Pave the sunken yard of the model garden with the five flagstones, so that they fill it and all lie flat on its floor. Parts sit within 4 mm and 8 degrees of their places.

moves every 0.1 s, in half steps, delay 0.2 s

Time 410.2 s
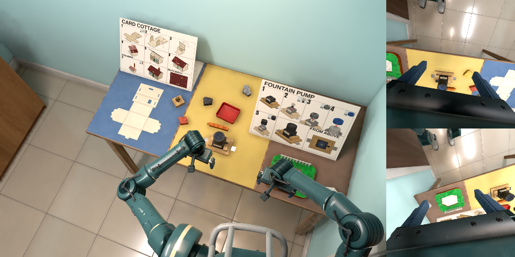C565 R544841341500600500411500545110e584750288 L473860377501600500411501545110e412826337

hold
B501501500
B502503502
B504506503
B506509505
B509512506
B511515508
B512518509
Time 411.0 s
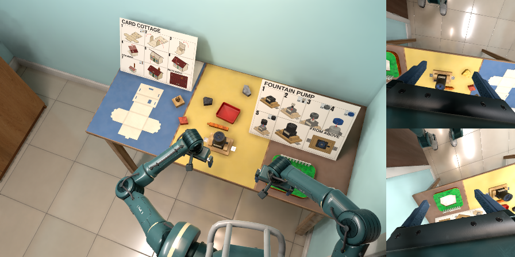C565 R542841343500600500410500544110e582750291 L471860380501600501410500544110e410826339

B514521510
B516523512
B517525513
B519528514
B521530515
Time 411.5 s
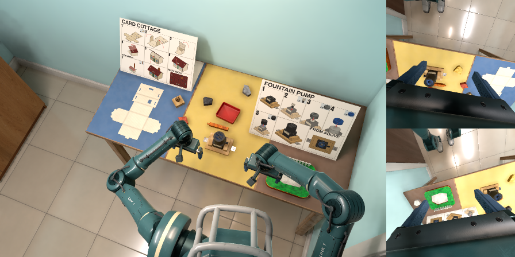C565 R532841356500600500409500541110e574750305 L460860389501600501409501541110e400826347

B522532516
B522534517
B523535518
B525536519
B526537519
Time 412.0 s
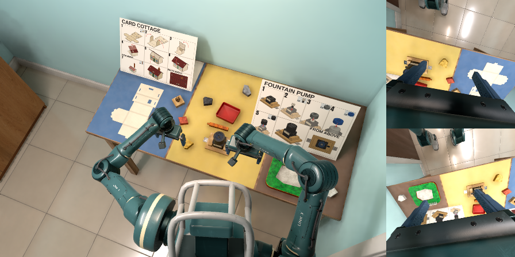C565 R515841375500600500406500535110e560750327 L441860404501600500406501535110e384826358

B526539519
B526539520
B526539520
B527539520
B527540520
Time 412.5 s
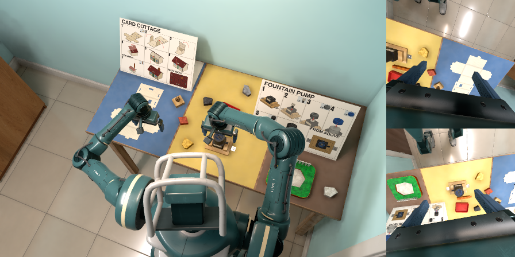C565 R493841397500600500404500528110e541750352 L416860421501600501404501528110e363826371

B526539520
B526539520
B525538519
B525536519
B524535518
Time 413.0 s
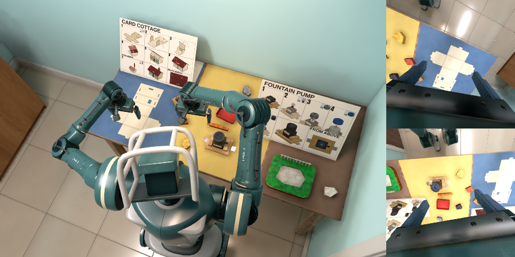C565 R467841419500600500402500521110e519750377 L390860436501600501402501521110e341826382

B523534517
B522532516
B521530516
B519528515
B517526513
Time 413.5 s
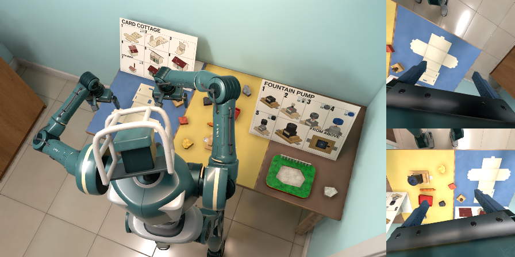C565 R444841436500600500401500514110e498750398 L365860448501600501401501514110e320826391

B516523511
B514521510
B513518510
B511516508
B509513506
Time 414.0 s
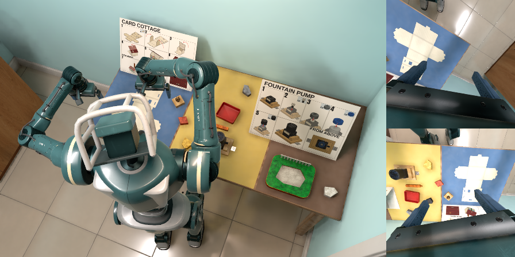C565 R425841448500600500400500509110e480750414 L346860456501600501400501509110e303826396

B506510505
B504506504
B503503502
hold
hold
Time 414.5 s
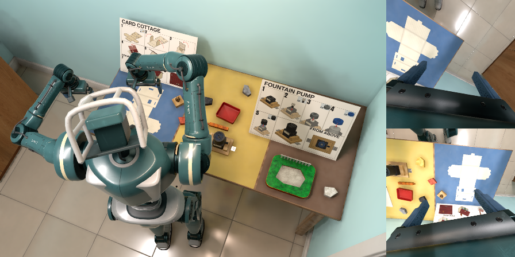C565 R418841452500600500400500507110e475750418 L338860458501600501400501507110e298826398

hold
hold
hold
hold
R500502500 L500502500
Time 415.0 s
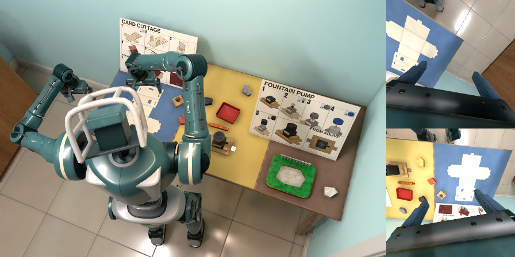C565 R418841452500600500400500507110e475750419 L338860459501600501400501507110e297826398

R500512500e500512500 L500512500e500512500
R500528500e500528500 L500528500e500530500
R500542500e500540500 L500542500e500540500
R500550500e499546503 L500550500e499544498
R500550500e499546503 L500548500e499544498
R500546500e498544501 L500546500e500542500
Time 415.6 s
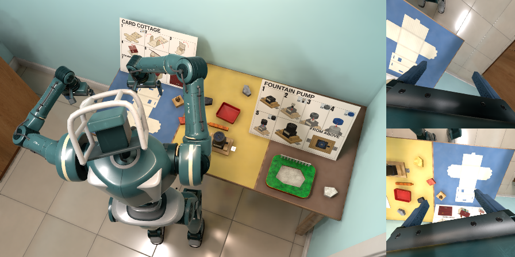C565 R418847452500600500400500507110e474755419 L338866459501600501400501507110e297831398

R500542500e500542500 L500544500e500542500
R500540500e500542500 L500542500e500542500
R500540500e500542500 L500538500e500542500
R500540500e500542500 L500540500e500542500
R500538500e500540500 L500540500e501542502
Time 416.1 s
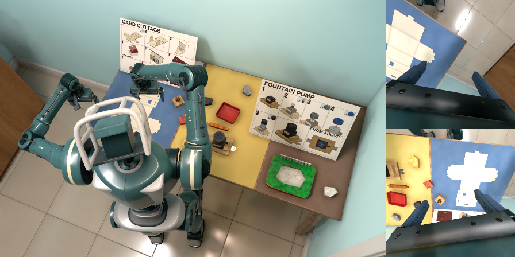C565 R418861452500600500400500507110e474770419 L338880459501600501400501507110e297845398

R500530500e501536497 L500532500e502538504
R500516500e503524497 L500516500e500524504
hold
L500500500
hold
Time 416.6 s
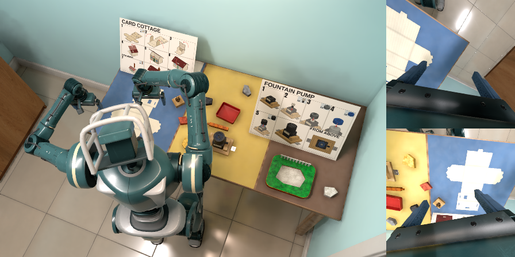C565 R418868452500600500400500507110e475777419 L338887459501600501400501507110e297853398

hold
R503502501500502500460
R518504506500512500460
R535504511500524500460
R555506518500538500461e546506502
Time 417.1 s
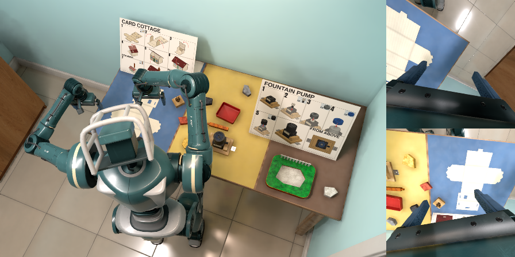C565 R418868452500600500400500507105e475777419 L338887459501600501400501507110e297853398

R574508525500550500500e571522509
R590512531500560500500e586532509
R598514532500566500500e590536503
R599514534500568500500e590542496
R599514534500568500500e586548494
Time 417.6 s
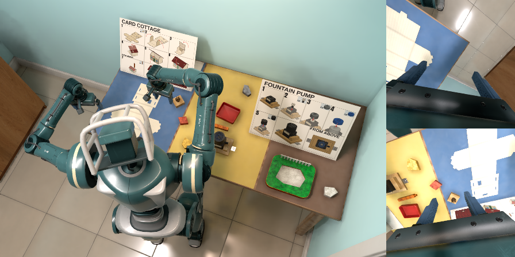C565 R435870458500600500411500545060e490781420 L338887459501600501400501507110e297853398

R599514534500568500500e580548490
R601516533500568500500e570544485
R599518534500568500500e560542483
R598520532499568498500e554544484
R599520534501568497500
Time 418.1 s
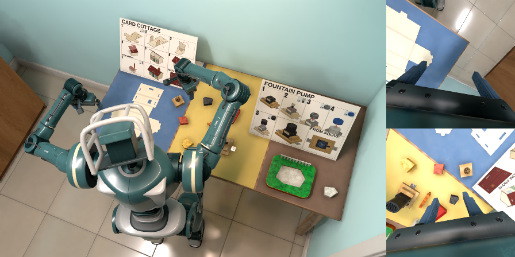C565 R462874467499600500457500590057e513793418 L338887459501600501400501507110e297853398

R599520534502568499500e537532484
R598522532500568500500e533536486
R598524532500568500500
R597526533500566500500
R597528533500566500500
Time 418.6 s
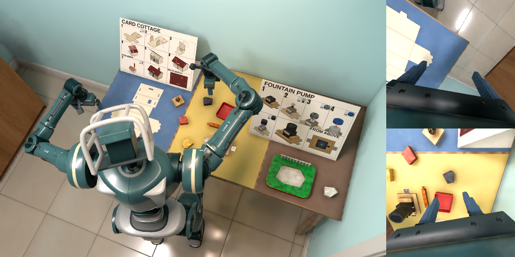C565 R489880477500600500521500598057e525804413 L338887459501600501400501507110e297853398

R596532531500568500500e509538501
R594538532502568499500e503544507
R591546529501568497500
R582552528499566498500
R559554521500554500500
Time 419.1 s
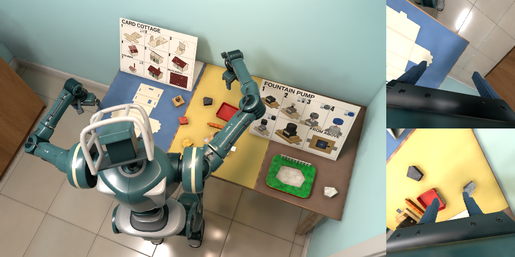C565 R516889486499600500576501565057e527813414 L338887459501600501400501507110e297853398

R534554514502542499500
R516538506502524499500
R503522503
hold
R498504501
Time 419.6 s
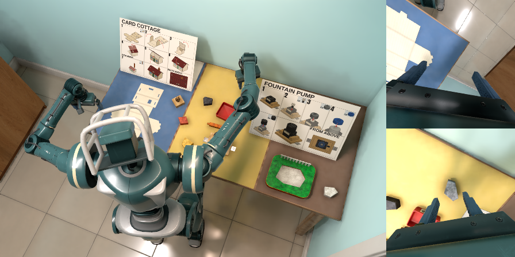C565 R530902490500600500597500525057e522824419 L338887459501600501400501507110e297853398

hold
hold
hold
R497516499
R497532499
R497540499
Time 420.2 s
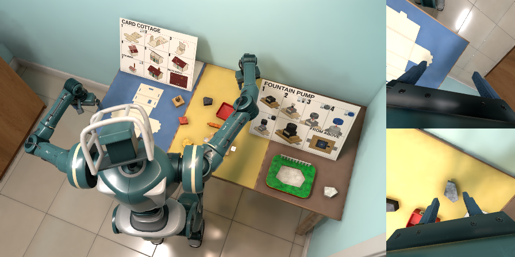C565 R530903490500600500597500525057e522825419 L338887459501600501400501507110e297853398

R499538498
R500528500
R500516500
R500506500
hold
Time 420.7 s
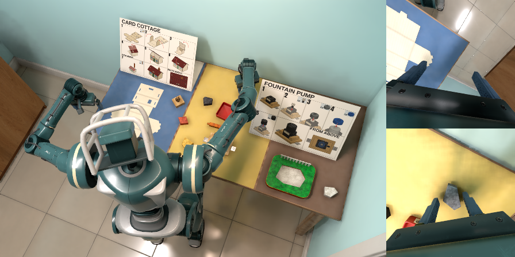C565 R530913490500600500597500525057e520831420 L338887459501600501400501507110e297853398

R500500500499500498472
hold
R500500500500500500500
hold
hold
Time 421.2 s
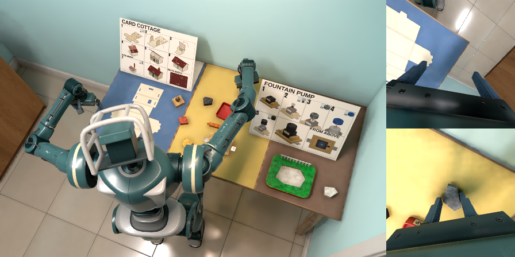C565 R530913490501600500597500525039e520831420 L338887459501600501400501507110e297853398

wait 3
R498484496500502500500
R493466488500504500500
R480456467500508500500
R465456443500514500500
R459460424500516500500e565454433
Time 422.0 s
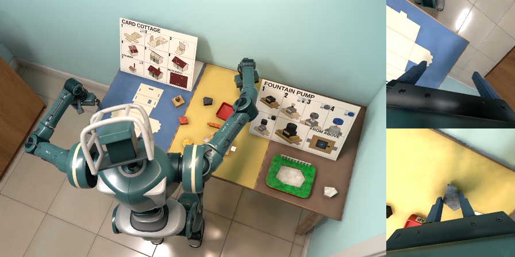C565 R529910489500600500597500523038e522828419 L338887459501600501400501507110e297853398

R459464409499518503500e567474422
R465468402499518503500e560484418
R471472397500518500500
R483476394498520501500
R494478394498520501500
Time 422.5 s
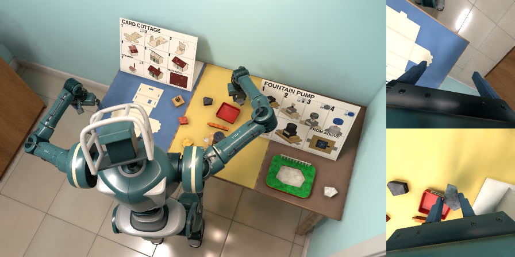C565 R519899468500600501600500509038e540817400 L338887459501600501400501507110e297853398

R508482392498518501500
R523484392498518501500
R538486397497520499500
R549490401497520499500
R559494403498518501500
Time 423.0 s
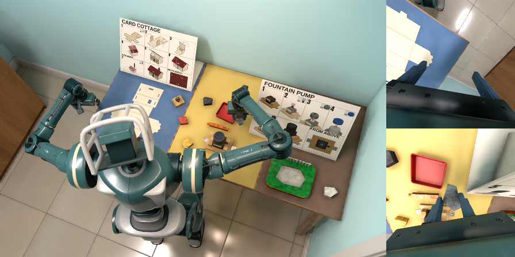C565 R519893438500600501600500491038e551820372 L338887459501600501400501507110e297853398

R565496409500518500500
R572498413497520499500
R575502416497520499500
R580504418497518499500
R583504419497518499500
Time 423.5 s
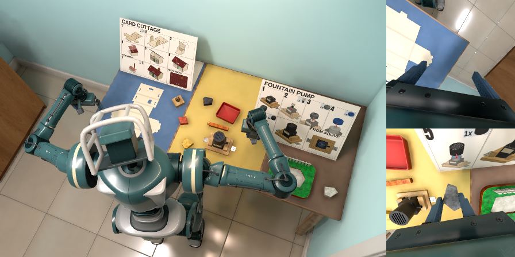C565 R535891413500600501596501473038e550832339 L338887459501600501400501507110e297853398

R582506422497520499500e464520431
R583508423499520498500e465520443
R582512428500518500500e470514454
R582514428500518500500e474510463
R582518428499518498500e479504472
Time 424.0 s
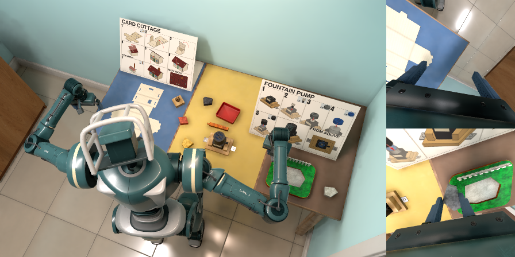C565 R557893392500600500590500456038e541839318 L338887459501600501400501507110e297853398

R579524429499518498500e485502480
R565528439500516500500e491504489
R551532452500514500500e492506492
R532532473499508498500e497506499
R515528489499504498500e502504504
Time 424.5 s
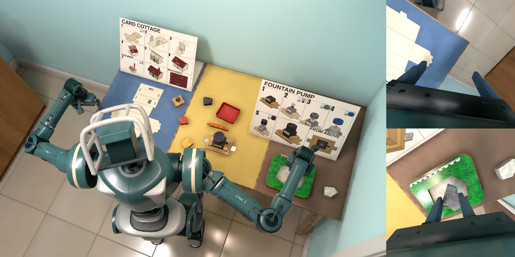C565 R578898373500600500581501442038e536841311 L338887459501600501400501507110e297853398

R504520498e501502502
R500512500e501504502
hold
hold
R500500500
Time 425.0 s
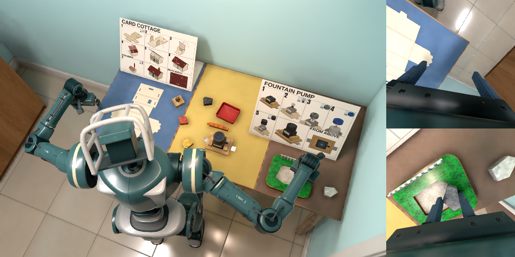C565 R582905370500600500579500439038e535842311 L338887459501600501400501507110e297853398

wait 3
R498500501
R494504501
R491506499
R496506500
R498506501
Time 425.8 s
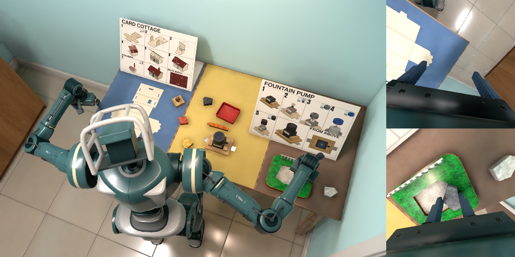C565 R582906370500600500579500439038e535842311 L338887459501600501400501507110e297853398

R500508500
R500508500
R502508499
R503508497
R503506497
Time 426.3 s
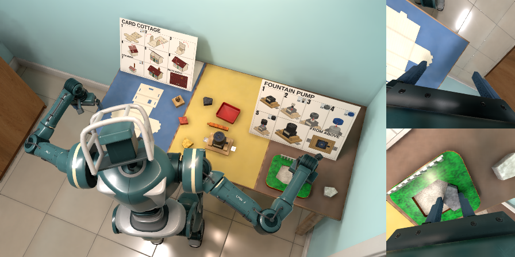C565 R581908369500600500579500438038e535842311 L338887459501600501400501507110e297853398

R502506499500502500500
hold
hold
hold
R500500500500500500510
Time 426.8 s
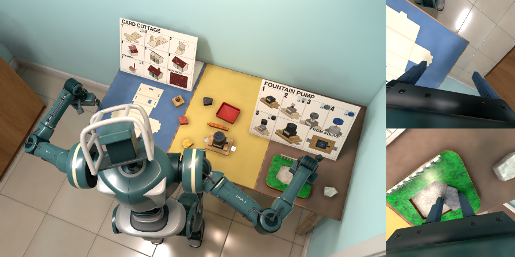C565 R582910369500600500578500438038e535842311 L338887459501600501400501507110e297853398

R500500500500500500506
hold
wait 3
R500484500500496500500
R504468498500490500500
R516458491500472500500e502490499
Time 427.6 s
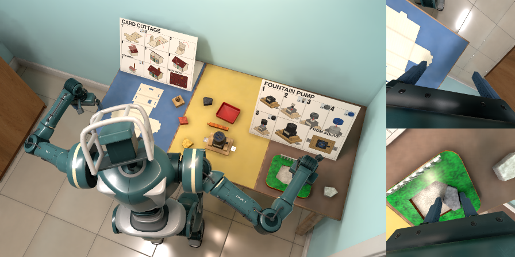C565 R582909369500600500579500438044e535842311 L338887459501600501400501507110e297853398

R533456486500452500529e507490506
R553462477500440500500e514484513
R566472472500434500500e519482520
R574484469500432500500e523486527
R575494468500430500500e526490535
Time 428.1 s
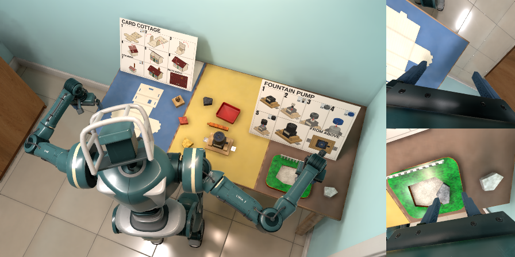C565 R589899366500600500594500467056e536839312 L338887459501600501400501507110e297853398

R575502468499430498500e525490537
R572510469499432498500e528490545
R557522476499442498500e522494541
R539530483499456498500e517502534
R518526492499476498500
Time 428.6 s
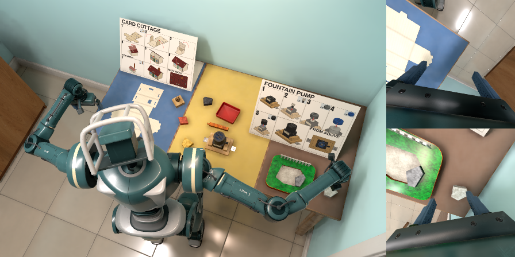C565 R609898357500600500595500531073e543836322 L338887459501600501400501507110e297853398

R506516498
R500508500
R500504500500500500500
hold
hold
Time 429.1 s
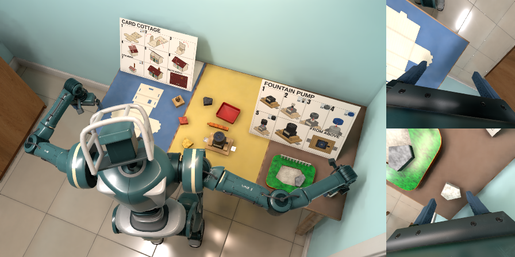C565 R614903355500600500587500550073e546836327 L338887459501600501400501507110e297853398

hold
R500514500500502500500
R500530500
R500536500500502500500
R500534500
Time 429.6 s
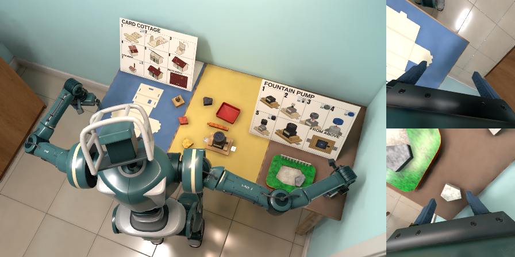C565 R614906355500600500587500549073e546837327 L338887459501600501400501507110e297853398

R500524500
R500514500
R500508500
hold
hold
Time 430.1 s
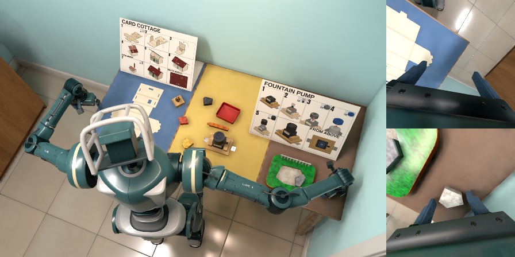C565 R614912355500600500587500548073e546839329 L338887459501600501400501507110e297853398

R500500500500500500472
hold
hold
hold
hold
hold
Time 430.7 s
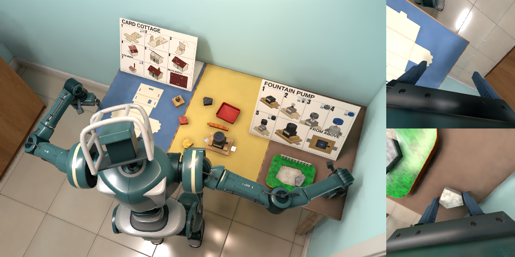C565 R614913355500600500587500548054e546839329 L338887459501600501400501507110e297853398

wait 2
R498482501
R494464502500502500500
R482450510500504500500e491490473
R467444520500506500500e484492463
R449448533500508500500e483490460
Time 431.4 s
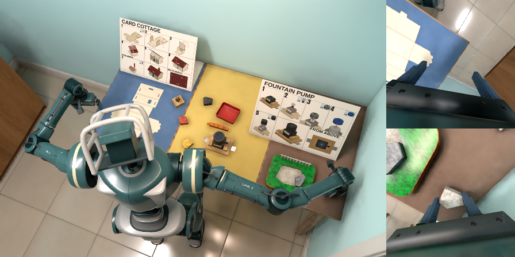C565 R614909356500600500588500548054e546837328 L338887459501600501400501507110e297853398

R434458544500508500500e478494459
R425470549500508500500e482500468
R420484552501508502500e485502476
R421496553501508502500e488502483
R422504553501508502500e494502492
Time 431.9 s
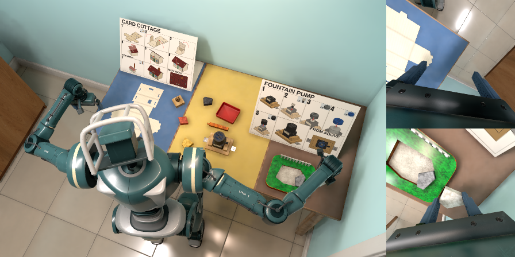C565 R599897365501600500591499542054e541836317 L338887459501600501400501507110e297853398

R433516546501508502500e497506497
R447526534501506502500e497510499
R470528522501504502500
R489526509
R496520502
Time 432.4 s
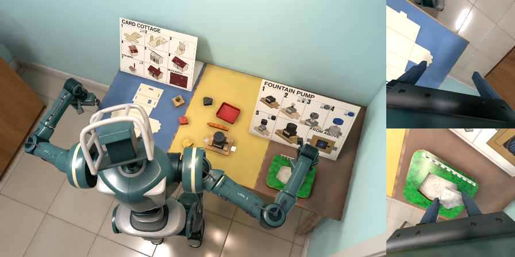C565 R580899377501600500594499535054e539837314 L338887459501600501400501507110e297853398

R498512501
hold
hold
hold
hold
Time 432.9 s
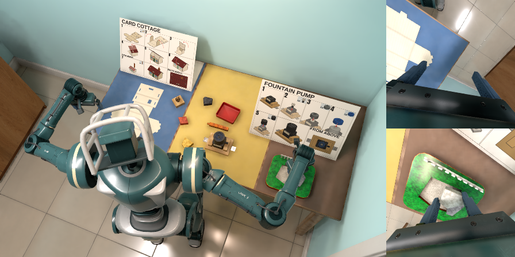C565 R578904378500600500594500535054e539837315 L338887459501600501400501507110e297853398

hold
R502502499
R501506497
R499508498
R499510498
R499510498
R500510500
R500510500
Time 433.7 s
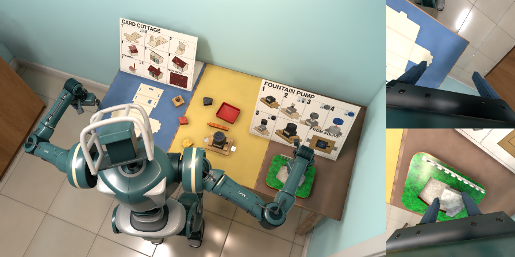C565 R578905378500600500594500535054e539837315 L338887459501600501400501507110e297853398

R500510500
R503510501
R505510502
R505508502
R503506501
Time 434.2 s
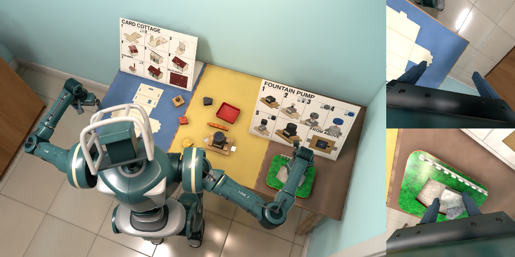C565 R578908378500600500594500535054e539837315 L338887459501600501400501507110e297853398

R500504500
hold
hold
hold
R500500500500502500510
R500500500500502500506
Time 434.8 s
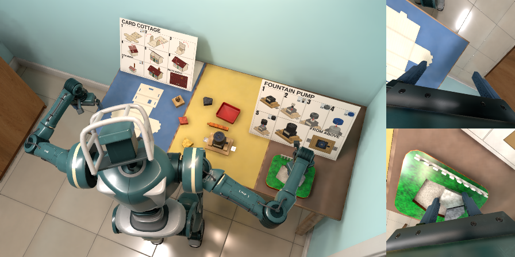C565 R579910378500600500594500535054e540838316 L338887459501600501400501507110e297853398

R500500500500500500500
hold
hold
hold
R500482500500502500500e496506495
R495462504500506500500
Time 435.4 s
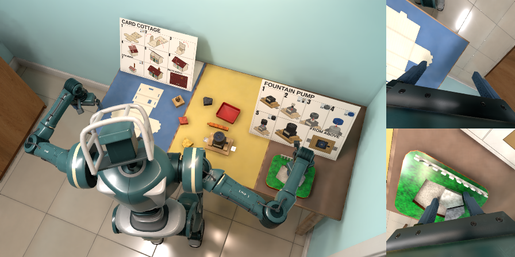C565 R579910378500600500594500534060e540838316 L338887459501600501400501507110e297853398

R482446519500516500500
R467442534500526500503
R448448552500534500500e511496515
R435456567500538500500e516502528
R427466575500538500500e522496536
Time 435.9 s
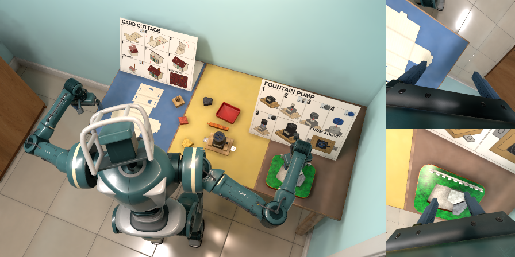C565 R574898384500600500598500519063e540837316 L338887459501600501400501507110e297853398

R426474575501538502500e526490545
R426482575499538503500e529492557
R425486578500538500500
R423490579500538500500
R423492579501538502500
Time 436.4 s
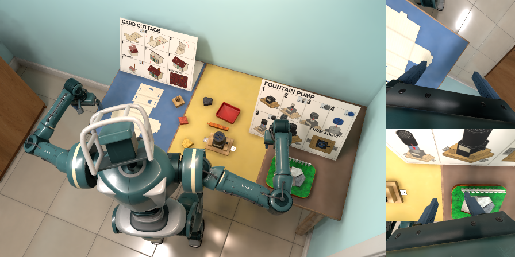C565 R553890404500600500599500484063e546835327 L338887459501600501400500507110e297853398

R425494578501538502500
R425496578503540501500
R424498576503540501500
R423498579501538502500
R423502579501538502500
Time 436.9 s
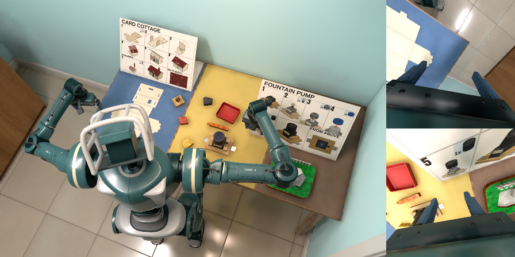C565 R532889425500600500586500449063e552827350 L338887459501600501400500507110e297853398

R423504579500538500500e482462610
R425504578500538500500e472466612
R425504578503538501500e464474604
R422510577503538501500e456482601
R424512576501538502500
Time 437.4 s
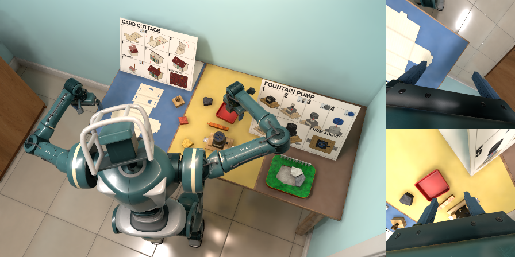C565 R511889446501600499563499422063e549818381 L338887459501600501400500507110e297853398

R426516575501538502500
R426518577500538500500
R426524575500538500500
R428530572503538501500
R446536556503532501500
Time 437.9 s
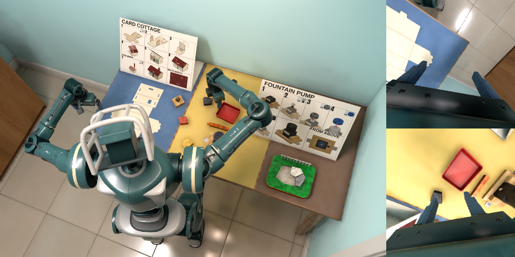C565 R488895469500600499527499404063e530816412 L338887459500600501400500507110e297853398

R464538537502524499500
R484532518502512499500
R498520505
R503510501
R500504500500500500500
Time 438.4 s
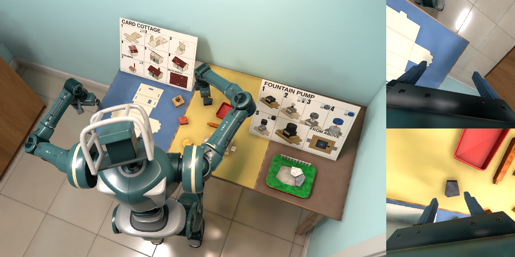C565 R479903478500600500509500400063e520821421 L338887459501600501400501507110e297853398

hold
hold
hold
R501516497
R500530496
R500538496
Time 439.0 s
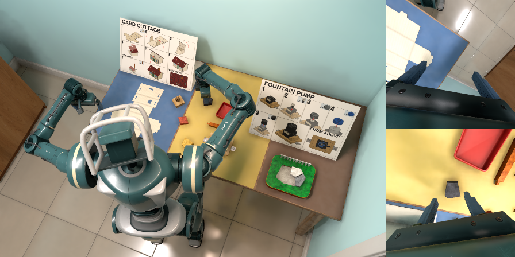C565 R479904478500600500509500400063e519822421 L338887459501600501400501507110e297853398

R499534498
R499526498
R500516500
hold
R500502500
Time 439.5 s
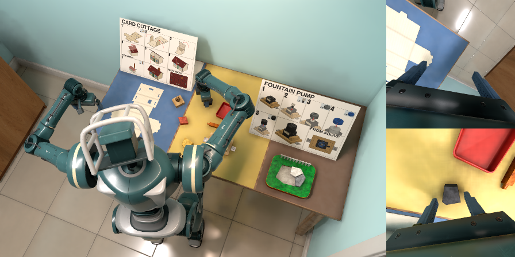C565 R479912477500600500509500400063e519826422 L338887459501600501400501507110e297853398

R500500500500500500471
hold
hold
hold
hold
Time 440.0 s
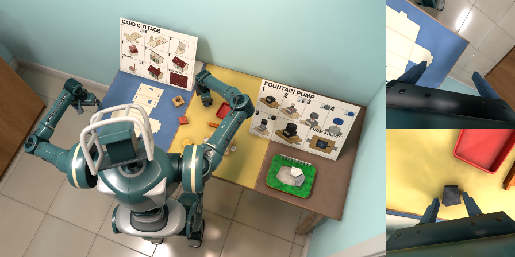C565 R479913477500600500509500400051e518826422 L338887459501600501400501507110e297853398

hold
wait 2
R501482497500494500500
R506462493500486500500
R521448478500472500500
R537442460500456500500
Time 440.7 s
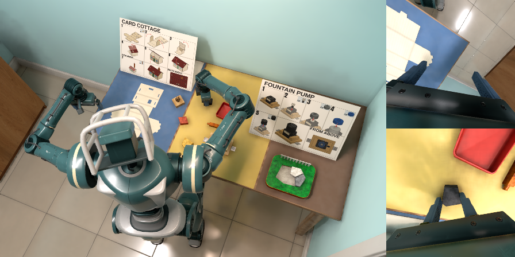C565 R479912477500600500511500401043e519826421 L338887459501600501400501507110e297853398

R554446442500446500500e563466443
R564454431498442501500e566470430
R570464424498440501500
R571470422499440498500
R573474421499440498500
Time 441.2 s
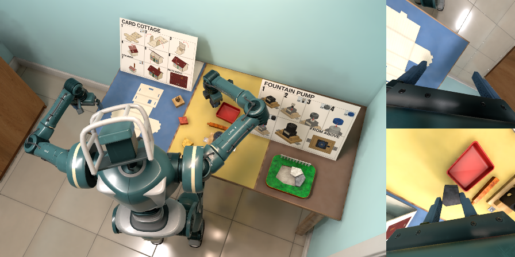C565 R490898465500600500550500413043e533817408 L338887459501600501400501507110e297853398

R575478420499440498500
R577484419497440499500
R575486420497440499500
R575488420499440498500
R576490418500440500500
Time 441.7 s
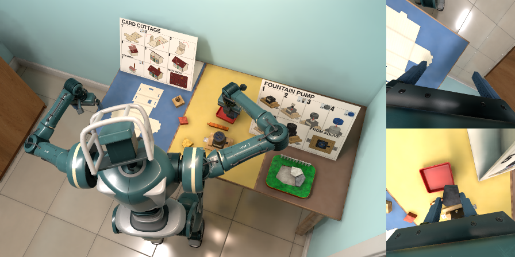C565 R510891444500600500589500455043e549818381 L338887459501600501400501507110e297853398

R576492418498440501500
R574496418497438499500
R575498420499438498500e485544393
R577500419499440498500
R574504418497440499500
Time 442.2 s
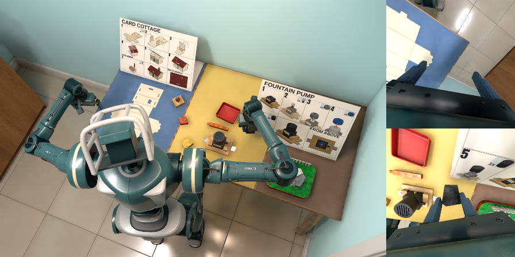C565 R531888421500600500599500511043e552827349 L338887459501600501400501507110e297853398

R574506418497440499500
R574508418499438498500e464520422
R574514418499438498500e464516431
R573522421497438499500e467512444
R571528426500440500500e470510454
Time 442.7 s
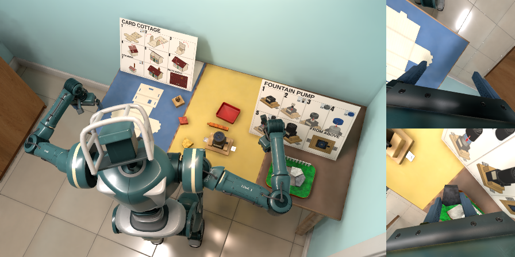C565 R551889399500600500577500563043e544836324 L338887459501600501400501507110e297853398

R558538438500448500500
R541544454499456498500
R522540475499470498500
R509532492500484500500
R504522498500492500500
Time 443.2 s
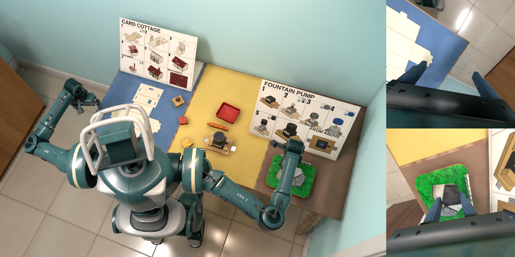C565 R568898381500600500537500593043e537838313 L338887459501600501400501507110e297853398

R500512500
Re498510501
R498502501
hold
R500500500
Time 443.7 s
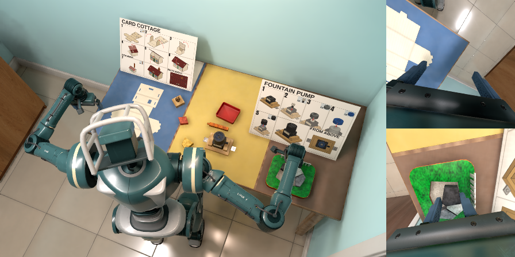C565 R570903380500600500529500596043e537839313 L338887459501600501400501507110e297853398

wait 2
R500502500
R500504500500502500500
R500508500
R498510501
R500510500
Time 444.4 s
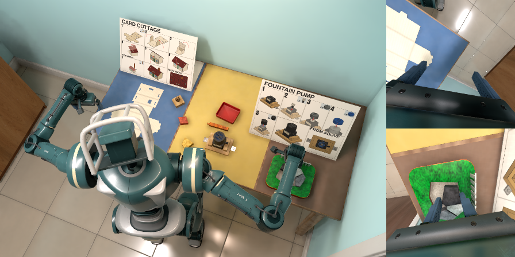C565 R569904380500600500530500596043e537839313 L338887459501600501400501507110e297853398

R500510500
R500510500
R500510500
R501510502
R500510504
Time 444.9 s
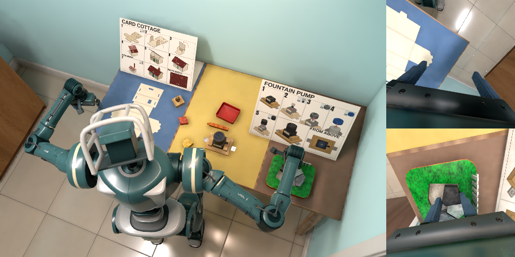C565 R569907380500600500530500595043e537839313 L338887459501600501400501507110e297853398

R500508504
R501506502
hold
R500502500
hold
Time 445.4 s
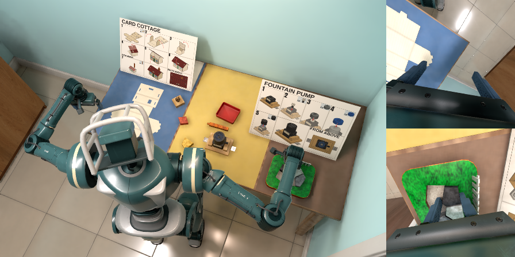C565 R569910381500600500530500595043e538839314 L338887459501600501400501507110e297853398

R500500500
R500500500500500500510
R500500500500500500506
hold
hold
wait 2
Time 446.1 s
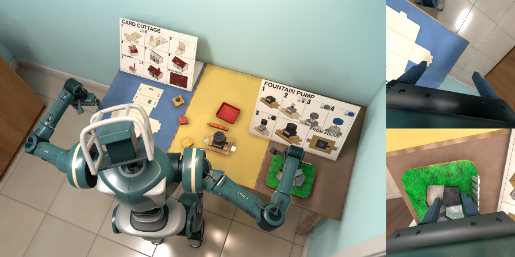C565 R569910381500600500530500595049e538839314 L338887459501600501400501507110e297853398

R498482501500496500500
R493462505500492500500e498496496
R474450515500482500500e499496498
R453448529500470500509e503494503
R432452540499462498500e509490511
R418458548499456498500e516490522
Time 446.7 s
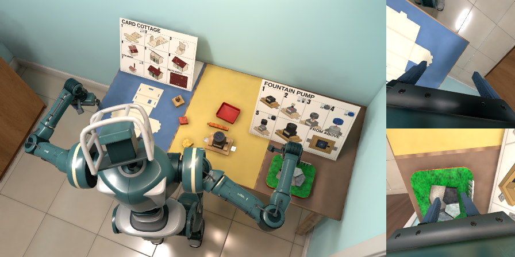C565 R565901383500600500520500598049e538838313 L338887459501600501400501507110e297853398

R412464553498456501500e523490534
R410470554499456503500e527490543
R409474556501456502500e529488548
R407478557500456500500e534484564
R407480557500456500500e535480576
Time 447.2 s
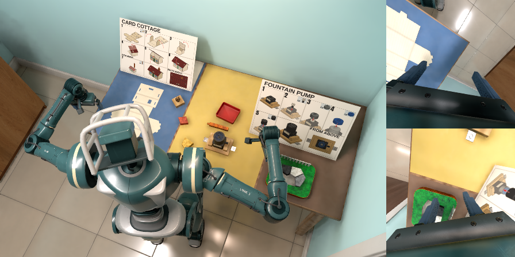C565 R542891397500600500479500598058e542835320 L338887459501600501400500507110e297853398

R406482555501456502500e532478584
R408486555501456502500
R407488557501456502500
R405490558500456500500
R405492558500456500500
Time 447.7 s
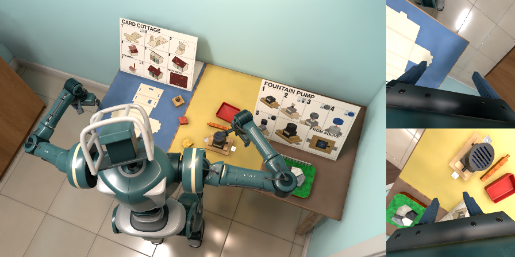C565 R517886412501600500440500580058e551829342 L338887459501600501400500507110e297853398

R407494557501456502500
R406496555501456502500e475462626
R405500558501456502500
R405502558500456500500
R405506558500456500500
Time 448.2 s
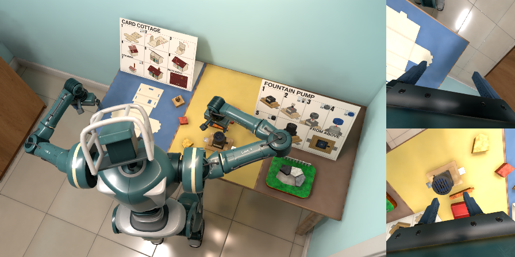C565 R491884427501600500413501548058e550819378 L338887459500600501400500507110e297853398

R407510557501456502500
R409518556501456502500e429494593
R411526556501456502500e425498584
R414538554501456502500
R423550548501458502500
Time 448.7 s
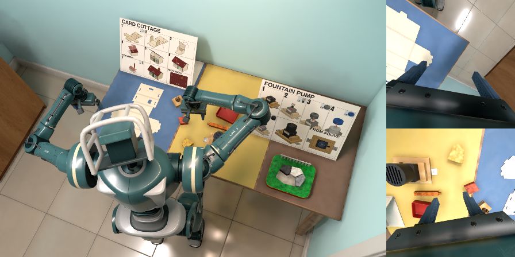C565 R465888442501600499400501508058e533814409 L338887459500600501400500507110e297853398

R447556534503464501500
R474556520502472499500
R491542510502484499500
R500524504
R501510502501500502500
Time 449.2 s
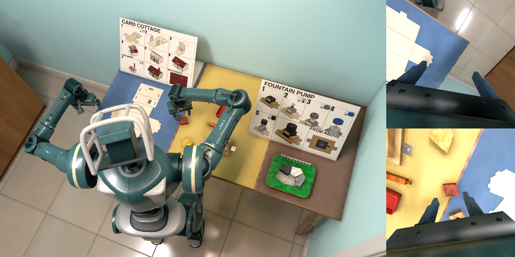C565 R449902451501600499403501475058e515821424 L338887459501600501400500507110e297853398

hold
hold
hold
hold
R501516497
R501532493
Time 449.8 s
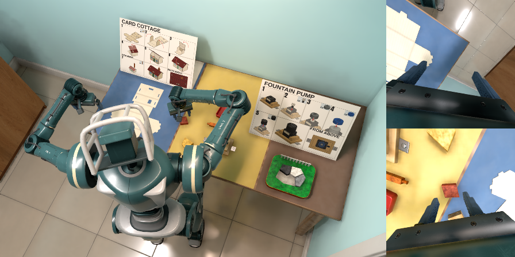C565 R449904451500600500403500474058e515823424 L338887459501600501400501507110e297853398

R499538494
R499534498
R500526500
R500516500
R500508500
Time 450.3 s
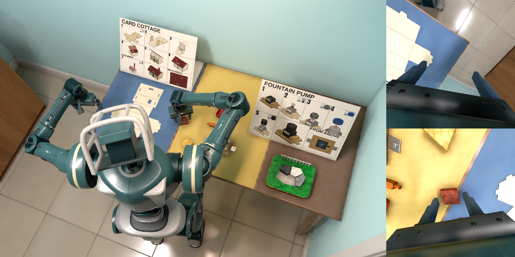C565 R449912450500600500403500474058e514827424 L338887459501600501400501507110e297853398

hold
hold
R500498500500500500472
hold
R500500500
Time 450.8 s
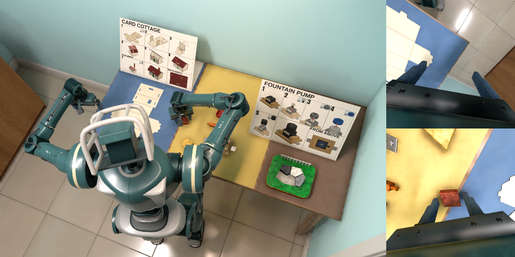C565 R449913450500600500403500474058e514828424 L338887459501600501400501507110e297853398

hold
hold
hold
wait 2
R502482499500508500500
R506462498500518500500
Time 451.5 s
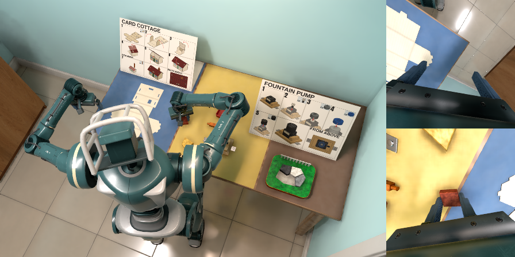C565 R449913450500600500403500474039e514828424 L338887459501600501400501507110e297853398

R517440493500538500500
R532430484500556500500
R554428475500570500500e557454456
R572434465500576500500
R580442459498580501500
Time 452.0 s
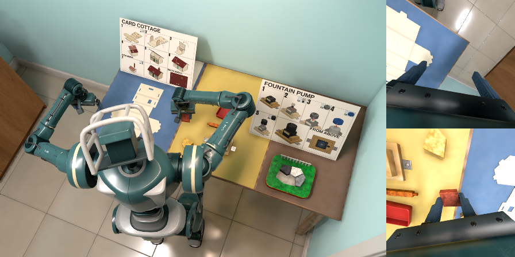C565 R455899448500600501400500508039e519822421 L338887459501600501400501507110e297853398

R586450457498580501500
R591460453498580501500
R592468450499580498500e563496403
R594474449499580498500e557504395
R595482447500580500500e549518386
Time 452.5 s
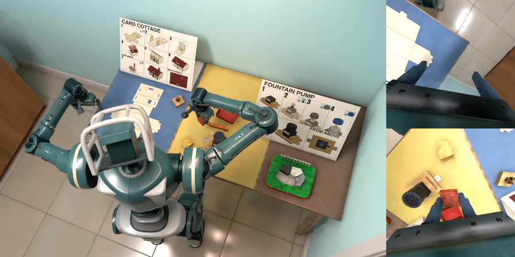C565 R478885436499600500434499575039e539816400 L338887459501600501400501507110e297854399

R593488443500580500500e540528379
R592490441498580501500
R591496439498580501500
R591502437499580498500
R590506435499580498500
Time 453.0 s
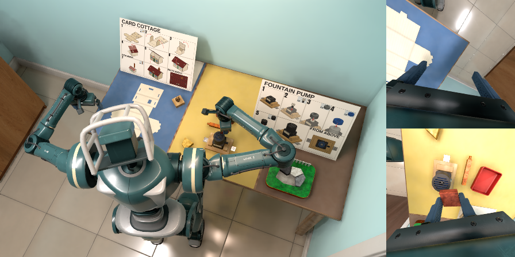C565 R503881421499600500504500600039e552821367 L338888459501600501400501507110e297853398

R589510434497580499500e480546382
R587514434498580501500
R585516433500580500500
R586520431499578498500e457532405
R584522432499580498500e455530421
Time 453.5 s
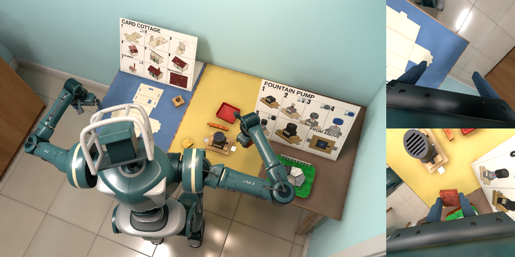C565 R527883404499600500572500569039e549833334 L338887459501600501400501507110e297853398

R582526432499580498500e456522432
R579530431500578500500e457514440
R578534432500578500500e460516452
R575538435500578500500e465518463
R562542447500568500500e475514476
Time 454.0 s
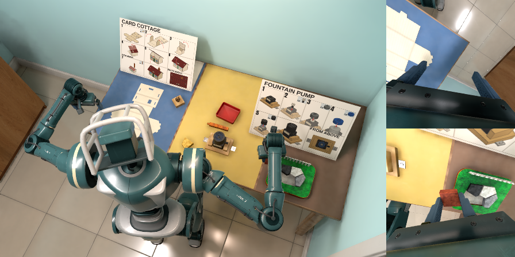C565 R550890385500600500600500500039e537840312 L338888459501600501400501507110e297853398

R547542458499556498500e483512486
R527538477499538498500e491512493
R511532491500520500500e496510500
R504520498500508500500
R500510500
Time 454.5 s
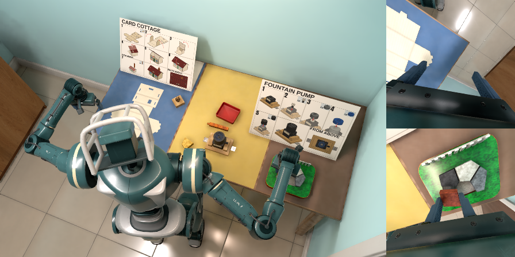C565 R563901374500600500587500450039e530844306 L338887459501600501400501507110e297853398

R500504500
R500502500
hold
hold
hold
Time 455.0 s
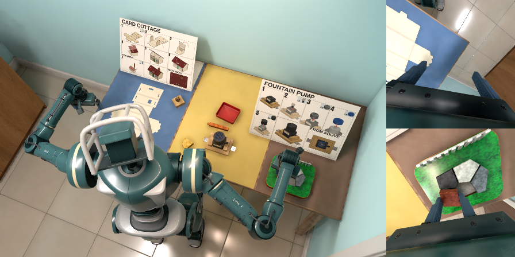C565 R563904374500600500586500449039e530844306 L338887459501600501400501507110e297853398

R498502501
R498504501
R498508501
R500510500
R500510500
R500510500
R500512500
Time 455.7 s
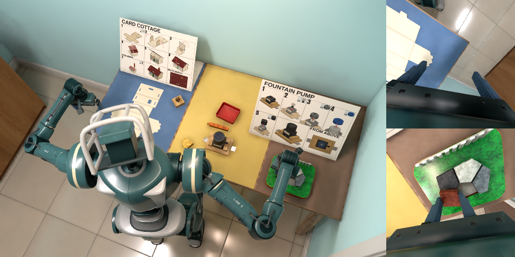C565 R563905374500600500586500449039e530844306 L338887459501600501400501507110e297853398

R500512500
R498510501
R496508502
R496508502
R498508501
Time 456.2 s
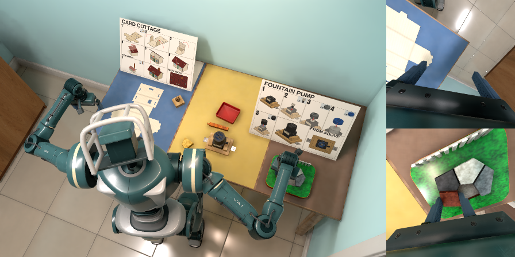C565 R563908374500600500586500449039e530845306 L338887459501600501400501507110e297853398

Re498508501
hold
hold
hold
R500504500500502500510
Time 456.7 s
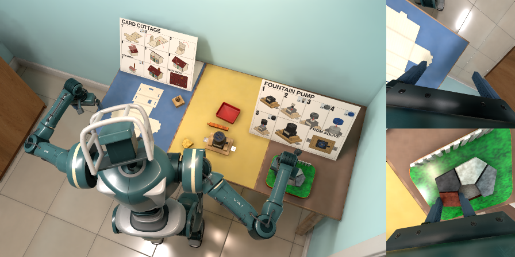C565 R562910374500600500586500449039e530846307 L338888459501600501400501507110e297853398

R500504500500502500506
hold
hold
hold
hold
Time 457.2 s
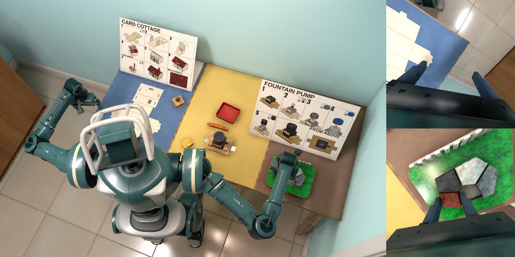C565 R562910374500600500585500448045e530846307 L338887459501600501400501507110e297853398

R498480501500496500500
R495462504500494500500
R477454518500486500500e505490502
R456450534500478500519e511494511
R439452550500472500500e521490519
R427460559500468500500e530488529
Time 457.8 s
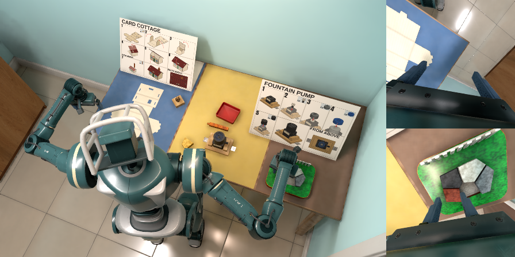C565 R559902377500600500589500455045e531844307 L338887459501600501400501507110e297853398

R423466563500466500500e536490543
R421470564498466501500e542488554
R421474564500468500500e544484562
R419476565501468502500e545478574
R416478564501466502500e545472585
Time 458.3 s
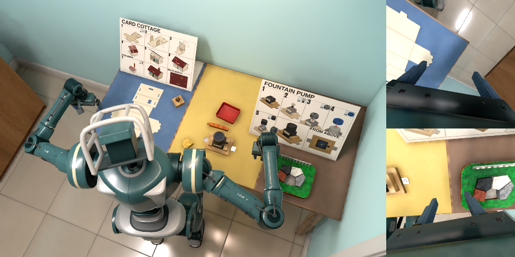C565 R540892391501600500598499481064e539841316 L338887459501600501400500507110e297853398

R416480564500466500500e545464594
R413484561500468500500e537456608
R410484560501468502500
R409488556501466502500
R407492553501466502500
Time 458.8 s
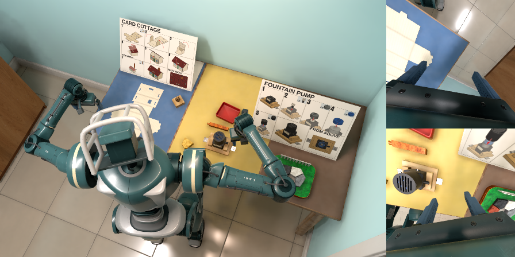C565 R517887408501600500599499513064e551832342 L338887459501600501400500507110e297853398

R404494545501468502500
R401498538501468502500e474446627
R397506529501466502500
R395512519501466502500
R396520505501468502500
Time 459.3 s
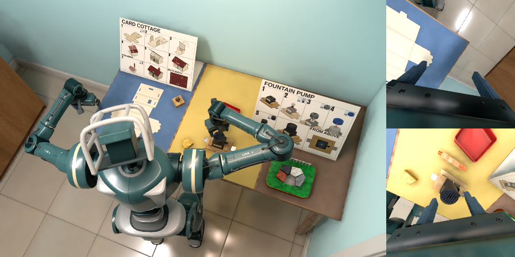C565 R491885421501600499590499543064e550816377 L338887459500600501400500507110e297853398

R398528496501468502500
R405540486501468502500e429502598
R414550482501468502500e428512587
R436556484501472502500
R463554490501480502500
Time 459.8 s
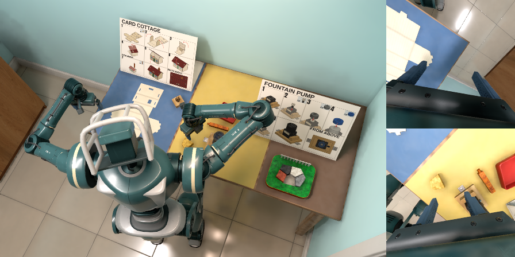C565 R464891421501600500572499569064e533811408 L338887459500600501400500507110e297853398

R485540496501488502500
R496524500
R501510502
hold
R500500500
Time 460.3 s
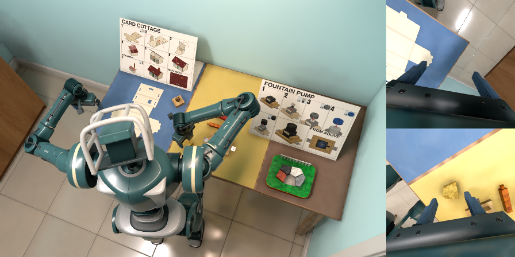C565 R454903418501600500560500580064e523818418 L338887459501600501400501507110e297853398

hold
hold
R500514496
R499528494
R500532496
R501530497
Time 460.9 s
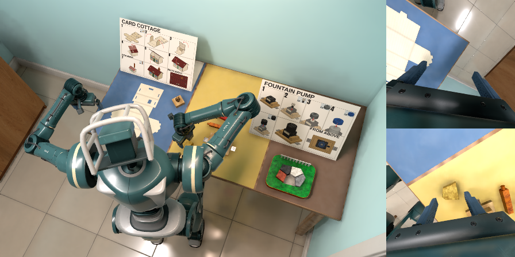C565 R454905418500600500560500580064e523819418 L338887459501600501400501507110e297853398

R500524500
R500516500
hold
hold
R500500500500500500472
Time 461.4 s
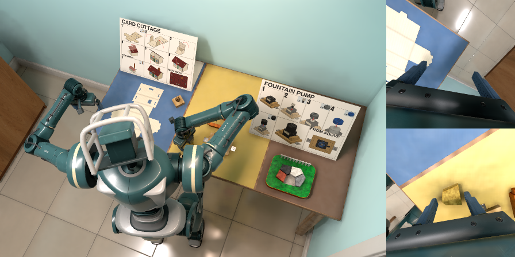C565 R454912417500600500560500580064e522824419 L338887459501600501400501507110e297853398

hold
hold
hold
hold
hold
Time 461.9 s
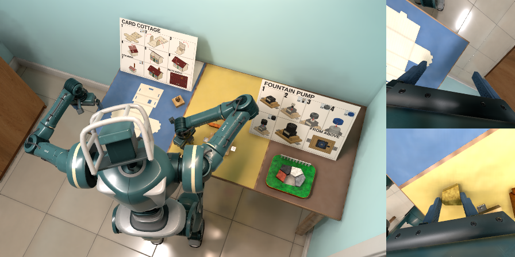C565 R454912417500600500560500580046e522824419 L338887459501600501400501507110e297853398

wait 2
R501480502500506500500e501484497
R503460503500514500500e508472492
R508438508500526500500e521462482
R518422516500540500500e533456471
R537418526500548500500e545458453
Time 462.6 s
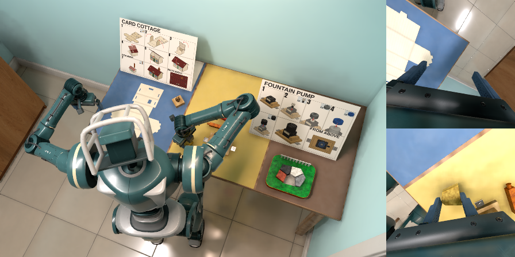C565 R455906418500600500566500575045e523821418 L338887459501600501400501507110e297854398

R556422530500554500500e558462436
R576432526500556500500e567472417
R590446518500556500500
R599462503498556501500
R605472492500556500500
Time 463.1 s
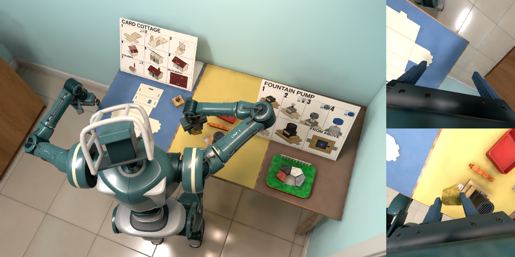C565 R469885425500600500594500535045e536810403 L338888459501600501400501507110e297853398

R606484479499556498500
R606492468499556498500
R604498462499556498500
R603502456499556498500
R601504450499556498500
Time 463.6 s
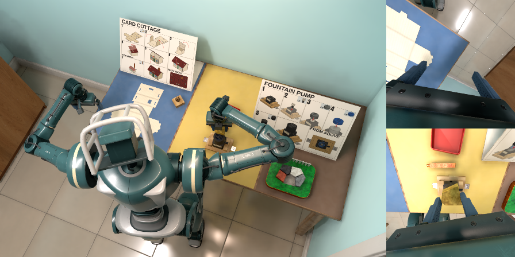C565 R498880420499600500598501482045e551818371 L338887459501600501400501507110e297853398

R596508446499556498500e484560387
R595512442499556498500e473562392
R594514440499556498500e465552404
R593516438499556498500
R593518437497558499500e463516422
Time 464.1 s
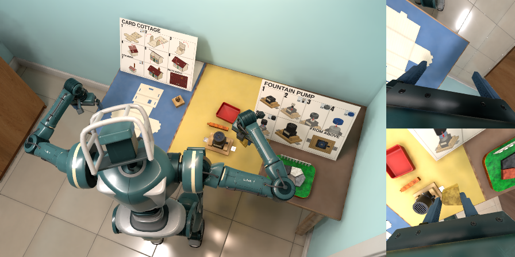C565 R524881406499600501575501434045e550834338 L338887459501600501400501507110e297853398

R592520435497558497500
R589522434498556496500
R586524433499556498500
R585526433499556498500e465518458
R582532432499556498500
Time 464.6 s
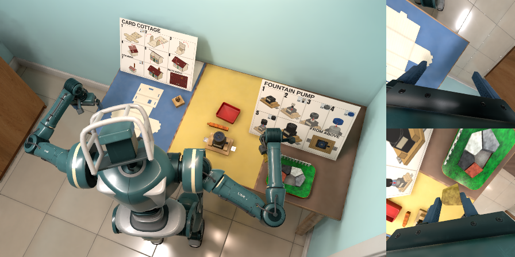C565 R551887387499600500525500403045e537841314 L338887459501600501400501507110e297853398

R576536435500554500500
R565540444499548498500e481510482
R549542457499540498500e487514490
R529538477499526498500e492512497
R511532491499514498500
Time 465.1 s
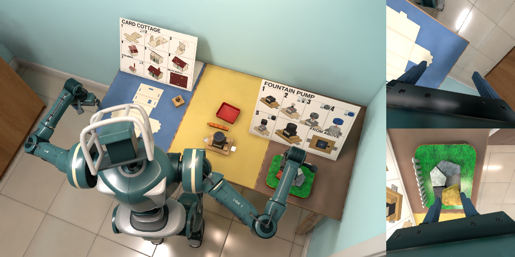C565 R570898372500600500478500402045e531845307 L338888459501600501400501507110e297853398

R504520498500506500500
R500510500
R500504500
R500502500
hold
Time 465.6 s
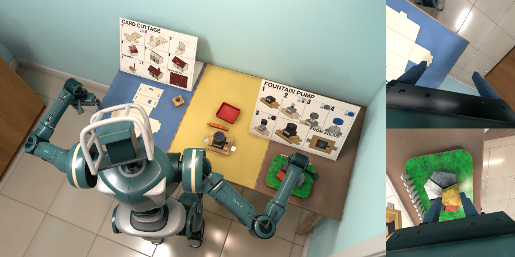C565 R571903370500600500471500404045e530846307 L338887459501600501400501507110e297853398

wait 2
R500502500
R498504501
R498508501
R500510500
R500510500
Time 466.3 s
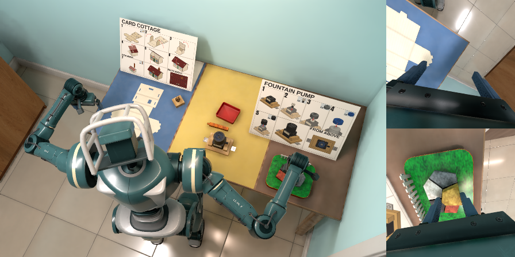C565 R571904370500600500472500404045e530846307 L338887459501600501400501507110e297853398

R500510500
R500510500
R500510500
R500510500
R501508502
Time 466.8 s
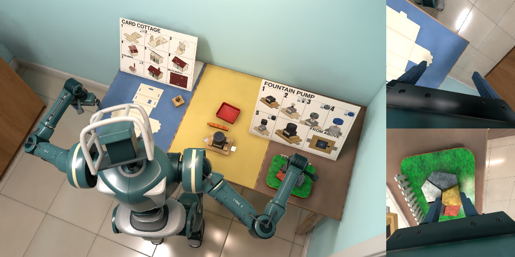C565 R571907370500600500472500404045e530847307 L338887459501600501400501507110e297853398

hold
hold
R500500500
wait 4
R500502500500500500510
R500502500500500500506
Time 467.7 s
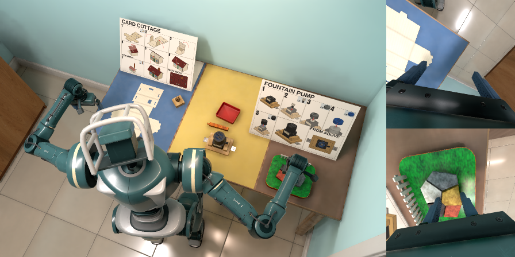C565 R571908370500600500472500404045e530847307 L338887459501600501400501507110e297853398

hold
hold
hold
hold
R500488500
R498470501500500500539
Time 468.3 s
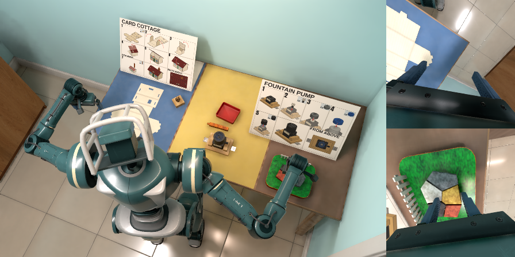C565 R571908370500600500472500404051e530847307 L338887459501600501400501507110e297853398

R495450504
R492436506e504488500
R482428514e509476501
R472428521e515462504
R469442524
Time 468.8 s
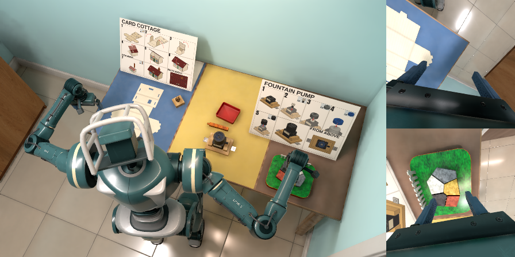C565 R570895371500600501471501404074e531844307 L338887459501600501400501507110e297853398

R471458523e511476506
R480476515e509476505
R488488507e505480502
R493496505
R499498503500500500500
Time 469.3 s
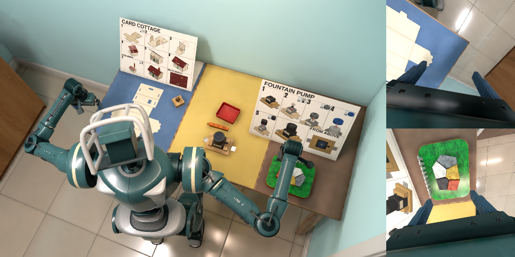C565 R563883377500600500471500404090e533836307 L338887459501600501400501507110e297853398

hold
R500500500
hold
hold
hold
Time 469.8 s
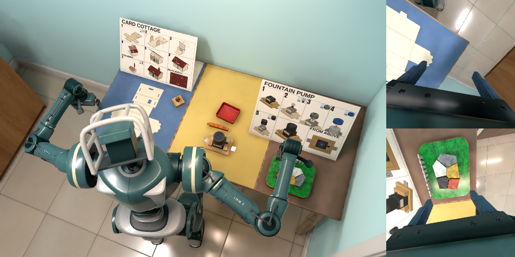C565 R562883377500600500471500404090e534835307 L338887459501600501400501507110e297853398

hold
hold
hold
hold
hold
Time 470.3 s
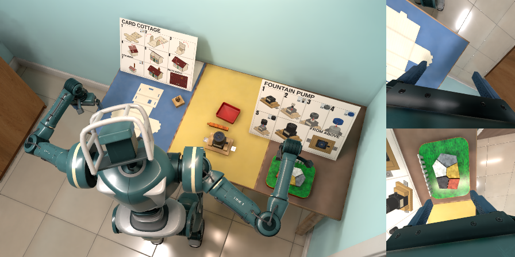C565 R562883377500600500471500404090e534835307 L338887459501600501400501507110e297853398

done
